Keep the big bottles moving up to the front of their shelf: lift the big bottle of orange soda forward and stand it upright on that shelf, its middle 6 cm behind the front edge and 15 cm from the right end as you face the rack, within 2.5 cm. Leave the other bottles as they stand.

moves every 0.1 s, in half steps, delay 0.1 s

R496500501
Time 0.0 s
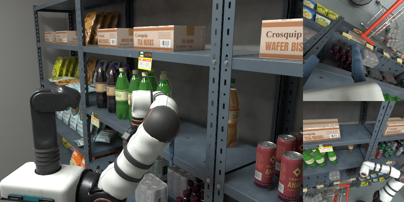C513 R496604473500600500401500517096e511548409

R494498513505504507500
R490496534515508516500
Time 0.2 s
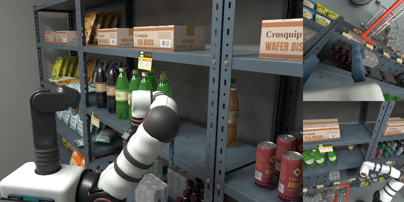C513 R495604474499600500402499517096e511548409

R486492557523514527500
R483488573532520537500
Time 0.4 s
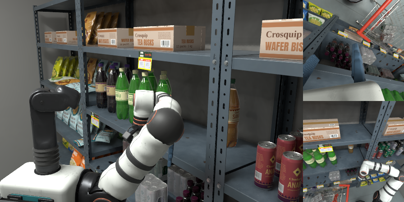C513 R494603478491599508403490521096e513550409

R482484582536522542500
R484480586535524546500
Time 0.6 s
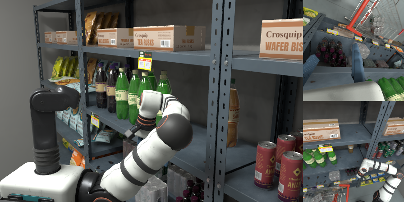C513 R493602487478595521407472526096e519554411

R488476584535524546500
R491474581535524546500
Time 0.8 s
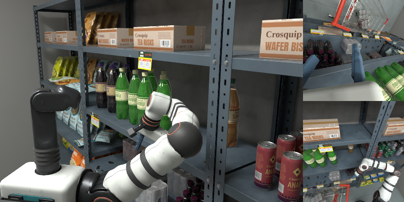C513 R491600496464586536417453529096e525559412

R492472578535524546500
R497470576533526547500
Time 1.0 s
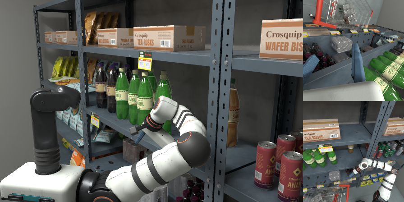C513 R491597505453573550429435529096e530566413

R504470571533526547500
R510468565533526547500
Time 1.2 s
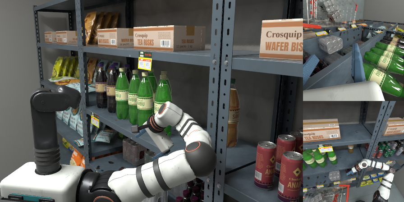C513 R491594513447557563445420526096e535573415

R517466560533526547500
R525466553533526547500
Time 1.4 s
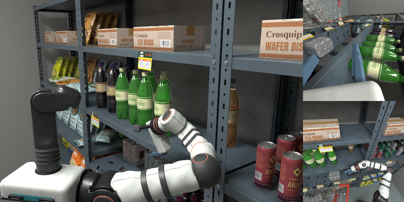C513 R493590520445538574463409519096e538582416

R533468545531526548500
R540466538530528549500
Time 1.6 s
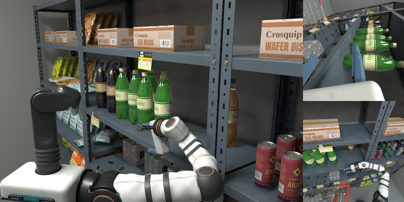C513 R496587525447518583482402510096e541592418

R549468532529530547500
R555470526529530547500
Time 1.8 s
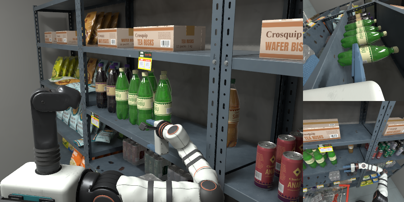C513 R502583529455500589501400500096e542603419

R563472519530530549500
R569476512529530547500
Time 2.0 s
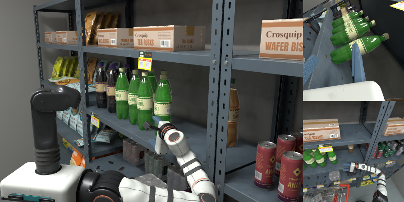C513 R509580531466482593518402488096e541613421

R574482508526532546500e461598528
R577484505524534546500
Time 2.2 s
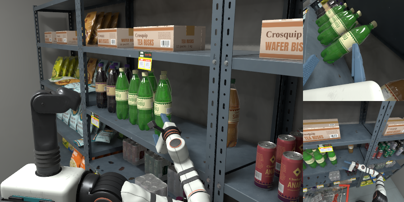C513 R517578532481468593533409475096e539625423

R575488501523534549500e451578540
R577490498523534547500
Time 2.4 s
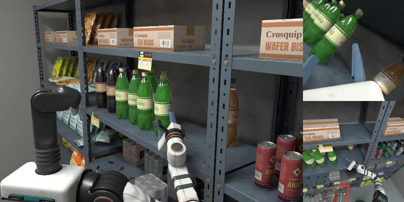C513 R526577533500458591545419462096e533635427

R578492496523536547500
R578496496521536548500
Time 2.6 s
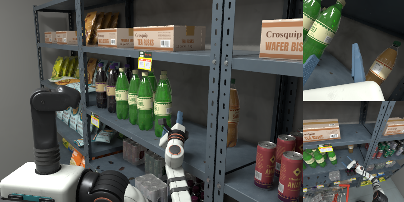C513 R535576532520452585552432449096e528642432

R573500495517536549500
R569502497515536550500
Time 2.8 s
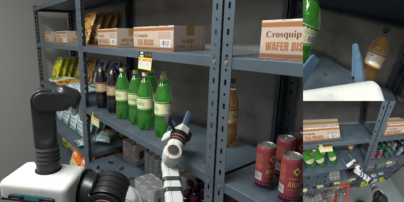C513 R544576532540451578556446437096e521648440

R565504496512536549500
R562506495511536550500
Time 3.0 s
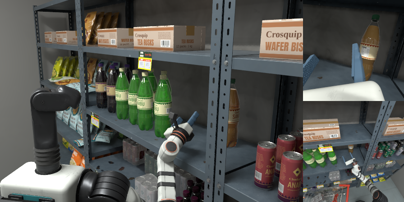C513 R552576532559457568556461427096e514650449

R557506493509536552500
R550504491509536552500
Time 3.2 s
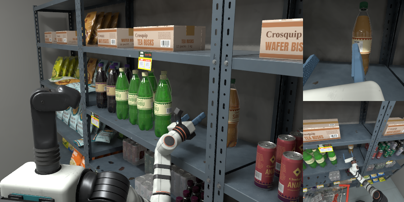C513 R560577531575467558551474418096e509648458

R543504490507534551500
R538504487505534552500
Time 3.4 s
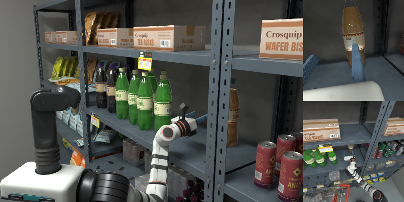C513 R565578531587481546544486411096e504643467

R527504487503530546500
R516502487500522534500
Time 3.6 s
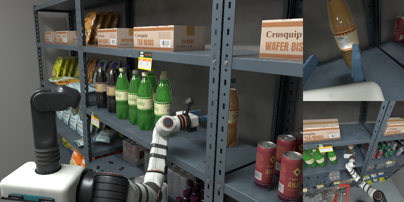C513 R569579530594498534534495406096e502635474

R506500489502514521500
hold
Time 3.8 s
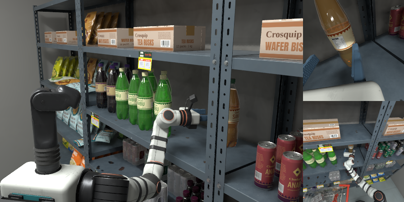C513 R571579529596509527527499404096e501629478

hold
hold
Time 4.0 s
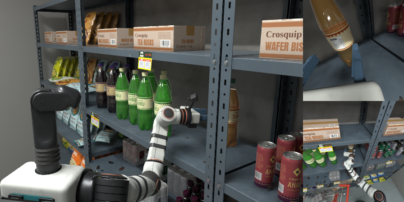C513 R571580529596510526526500403096e501627479

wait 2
R497496497
R496496495
R496496495
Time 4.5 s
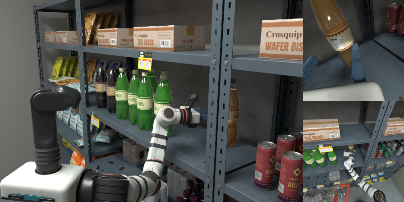C513 R571579529596510526526500403096e501627479

hold
hold
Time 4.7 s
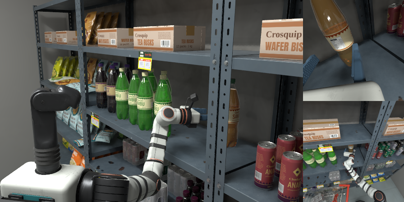C513 R571579528596510526526500404096e501627479

R522498507
R551496517
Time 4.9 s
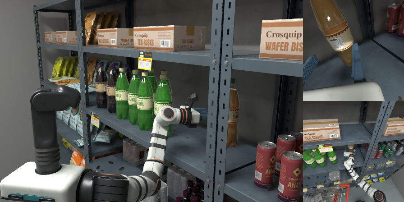C513 R572579529596510526526500404096e501627479

R575496522
R585498525
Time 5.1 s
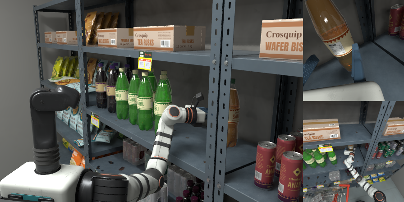C513 R579579531596510526526500403096e504624479

R571498524500498500500
R553496520
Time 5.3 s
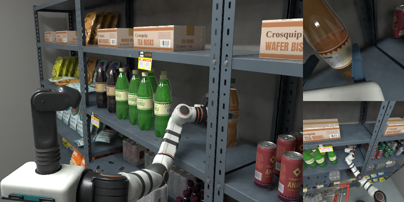C513 R591579535596511525525500403096e509616479

R534496515
R520496512
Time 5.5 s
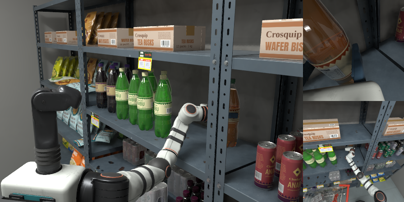C513 R595579536596511525525500403096e510613479

R507496508
R500498500
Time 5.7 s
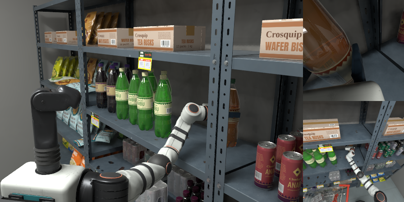C513 R597579537596511526526500403096e510610479

hold
R497498499500500500460
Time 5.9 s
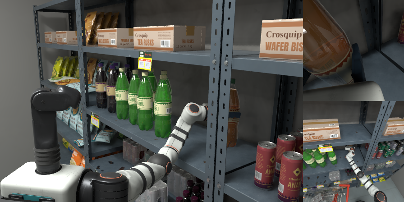C513 R597579537596511526526500403096e510609479

R497498499500500500460
R495498498500500500460
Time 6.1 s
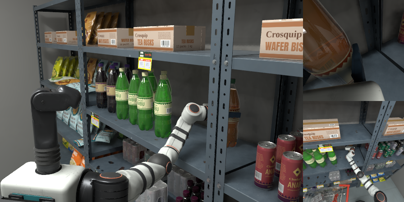C513 R597579538596511526526500403096e510609479

R495498498500500500460
hold
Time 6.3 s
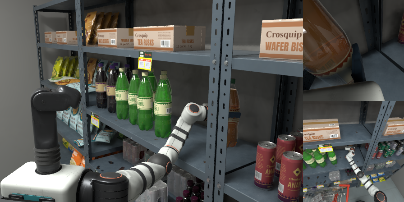C513 R597579538596511526526500403078e510609479

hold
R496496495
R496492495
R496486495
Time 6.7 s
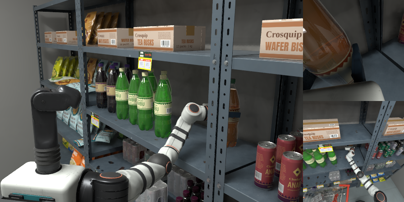C513 R597579538596511526526500403076e510609479

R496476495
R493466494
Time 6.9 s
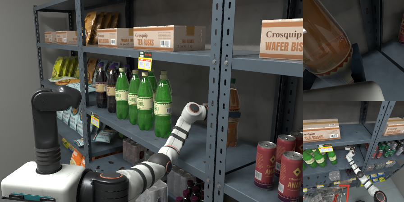C513 R597579538596512526526499403076e510609479

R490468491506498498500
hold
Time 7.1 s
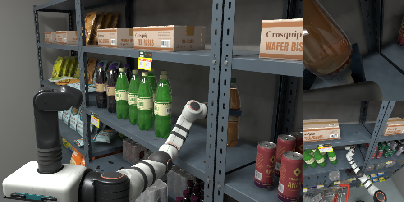C513 R598575538596511526526499403077e510606480

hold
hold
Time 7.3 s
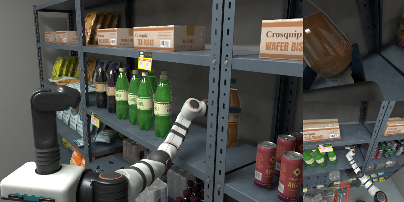C513 R597574537596510527527500404078e510606479

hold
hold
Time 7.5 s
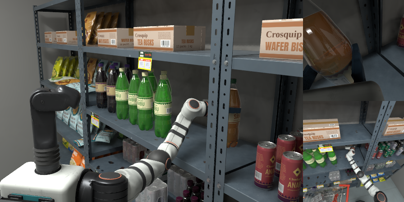C513 R597574537596510526527500404079e510606479

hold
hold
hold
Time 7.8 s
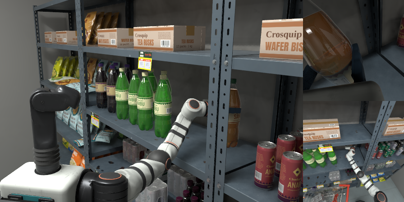C513 R597574537596510527527500404079e510606479

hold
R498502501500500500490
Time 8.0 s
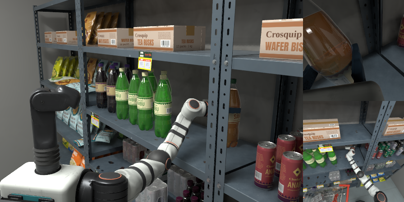C513 R597574537596510527527500404076e510606480

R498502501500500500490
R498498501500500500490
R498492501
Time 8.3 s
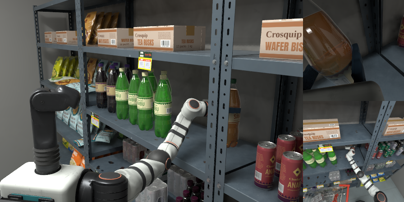C513 R597574537596510527527500404076e510606480

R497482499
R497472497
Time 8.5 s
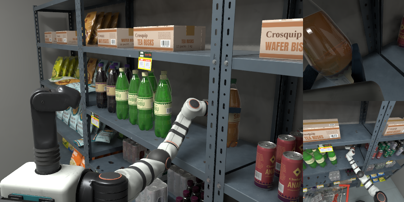C513 R597574538596511527527499404076e510605480

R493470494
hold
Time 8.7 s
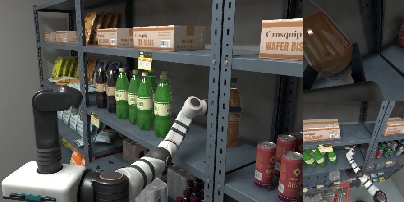C513 R598573539596512526527498404076e510603480

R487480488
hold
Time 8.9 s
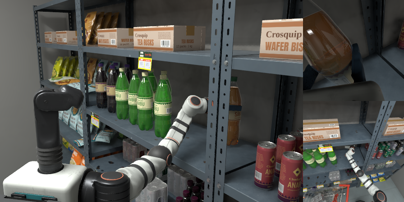C513 R598572539596511527527498404076e510602480

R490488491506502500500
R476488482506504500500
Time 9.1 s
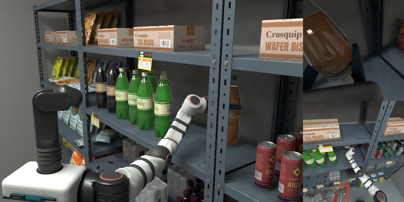C513 R597571538596511527527499404076e510602480

R456484470506506498500
R433478453506510498500
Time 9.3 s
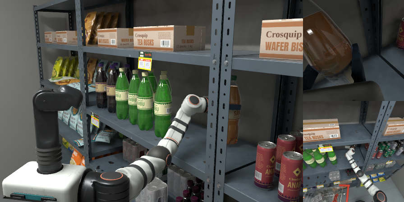C513 R596570537596511526526499403076e509603480

R415476441506514498500
R409482437506516498500
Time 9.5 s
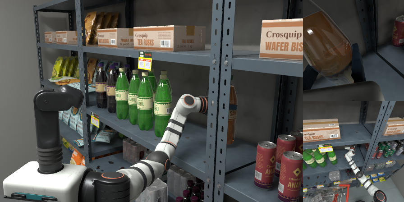C513 R589569533597511523523499403076e507609481

R412490438506518498500
R415494441504518499500
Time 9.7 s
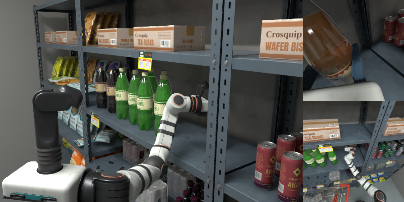C513 R579568527598511519519499402076e504614482

R417498442504518499500
R416502443506516498500
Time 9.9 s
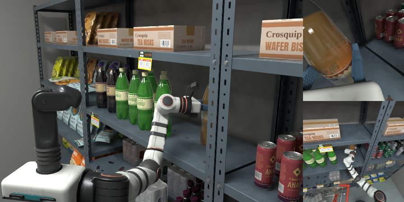C513 R570568520599511513513499401076e500618483

R418504444506514498500
R435506454504512499500
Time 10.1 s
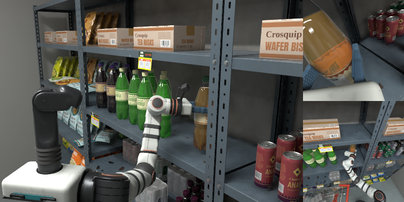C513 R561569515599511507507499400076e495622483

R453508467504510499500
R476506482
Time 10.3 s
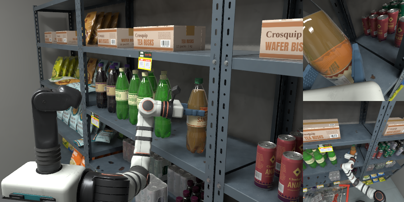C513 R553570510599511503503499400076e490625484

hold
hold
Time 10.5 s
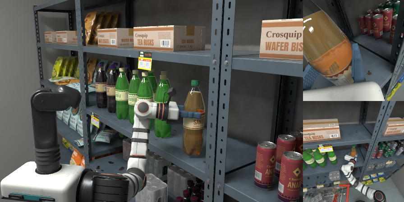C513 R551572508599511501501499400076e488626483

hold
hold
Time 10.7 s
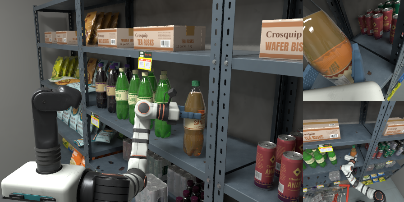C513 R551572508599511501501499400076e488626483

hold
R490490495
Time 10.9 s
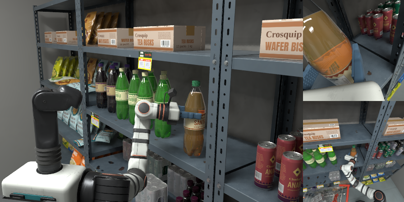C513 R551572508599511501501499400076e488626483

R490490495506500498500
R490492495
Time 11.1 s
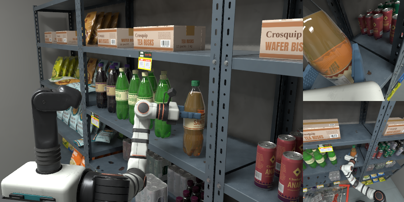C513 R551572508599511501501499400076e488626483

R492492495
hold
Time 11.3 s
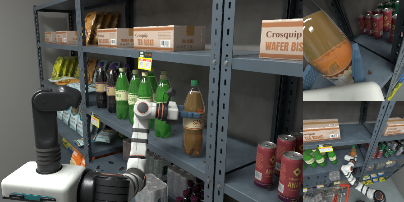C513 R550572508599511501501500400076e487626484

hold
R500500494
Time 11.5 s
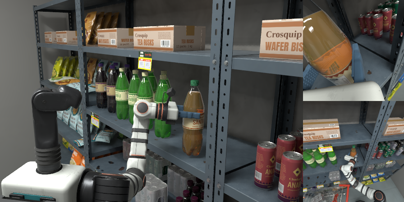C513 R550571508599511501501500400076e487626484

R503508492
R502508493
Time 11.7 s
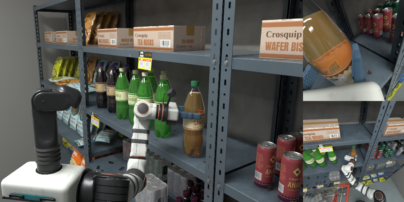C513 R551573508599511501501500400076e488627483

R496504495
hold
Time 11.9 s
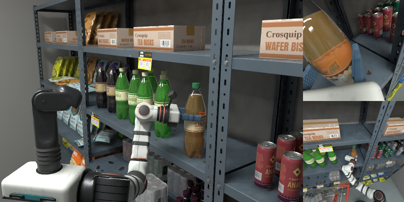C513 R552574507599511501501500400076e488629482

R493502498498500501520
hold
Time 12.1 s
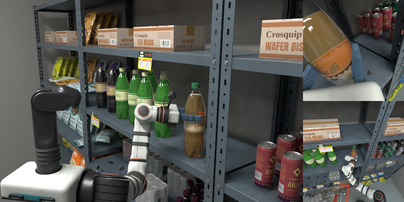C513 R551574507600510501501501400076e488629482

hold
hold
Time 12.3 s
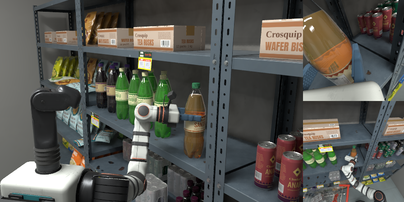C513 R551574507599510501501500400091e488629482

hold
R495500491500502500500
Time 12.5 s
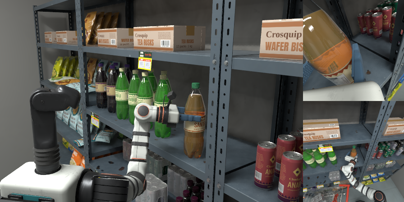C513 R551574507599510501501500400096e488629482

R484500487500506500500
R459498488500512500500
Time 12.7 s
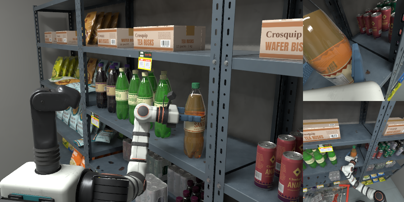C513 R550574506599510499499500400096e488629482

R435496493500520500500
R417494507500528500500
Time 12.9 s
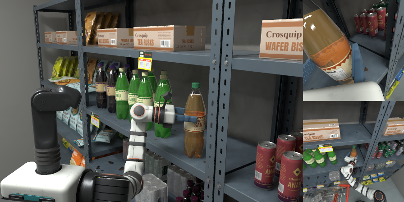C513 R545574505599511494494500400096e485629483

R408490518500530500500
R417488524500528500500
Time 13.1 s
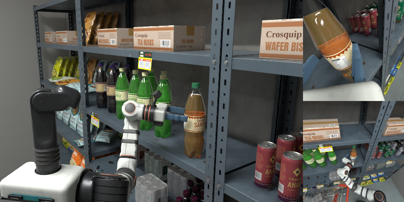C513 R533573507597511480480500402096e476624485

R430488525500524500500
R453490518500518500500
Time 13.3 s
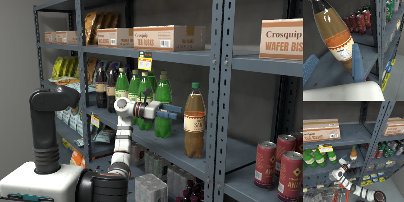C513 R527573510596511473473500404096e474622486

R474494510500510500500
R488496502500504500500
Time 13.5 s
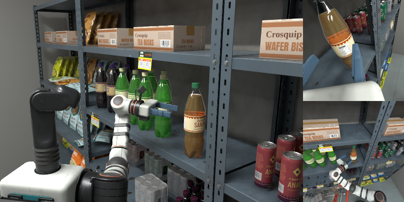C513 R523572512594511468467500405096e472617487

hold
hold
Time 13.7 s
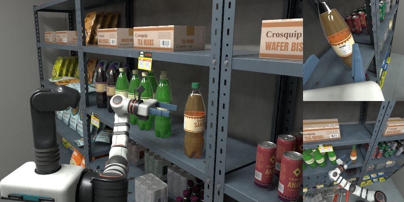C513 R522572512594510467467500406096e472616488

hold
R496500500
hold
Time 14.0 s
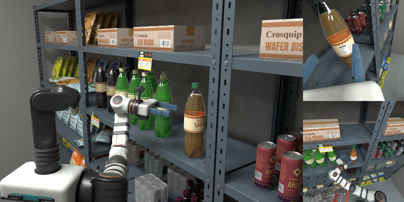C513 R522572512594511467467500406096e472616488

hold
hold
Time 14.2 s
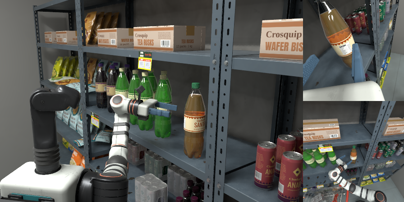C513 R522572513594511467467500406096e472616488

hold
hold
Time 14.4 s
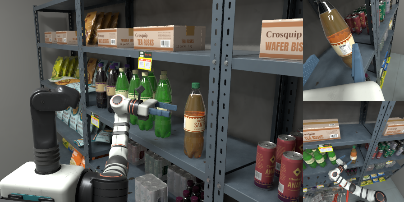C513 R522572513594511467467500406096e472616488

hold
hold
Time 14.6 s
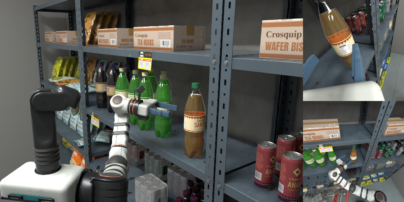C513 R522572513594511467467500406096e472616488

hold
hold
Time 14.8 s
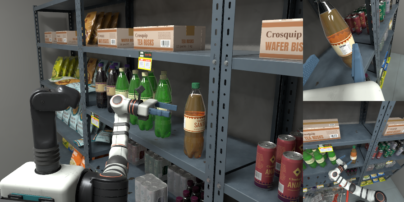C513 R522572513594511467467500406096e472616488

done
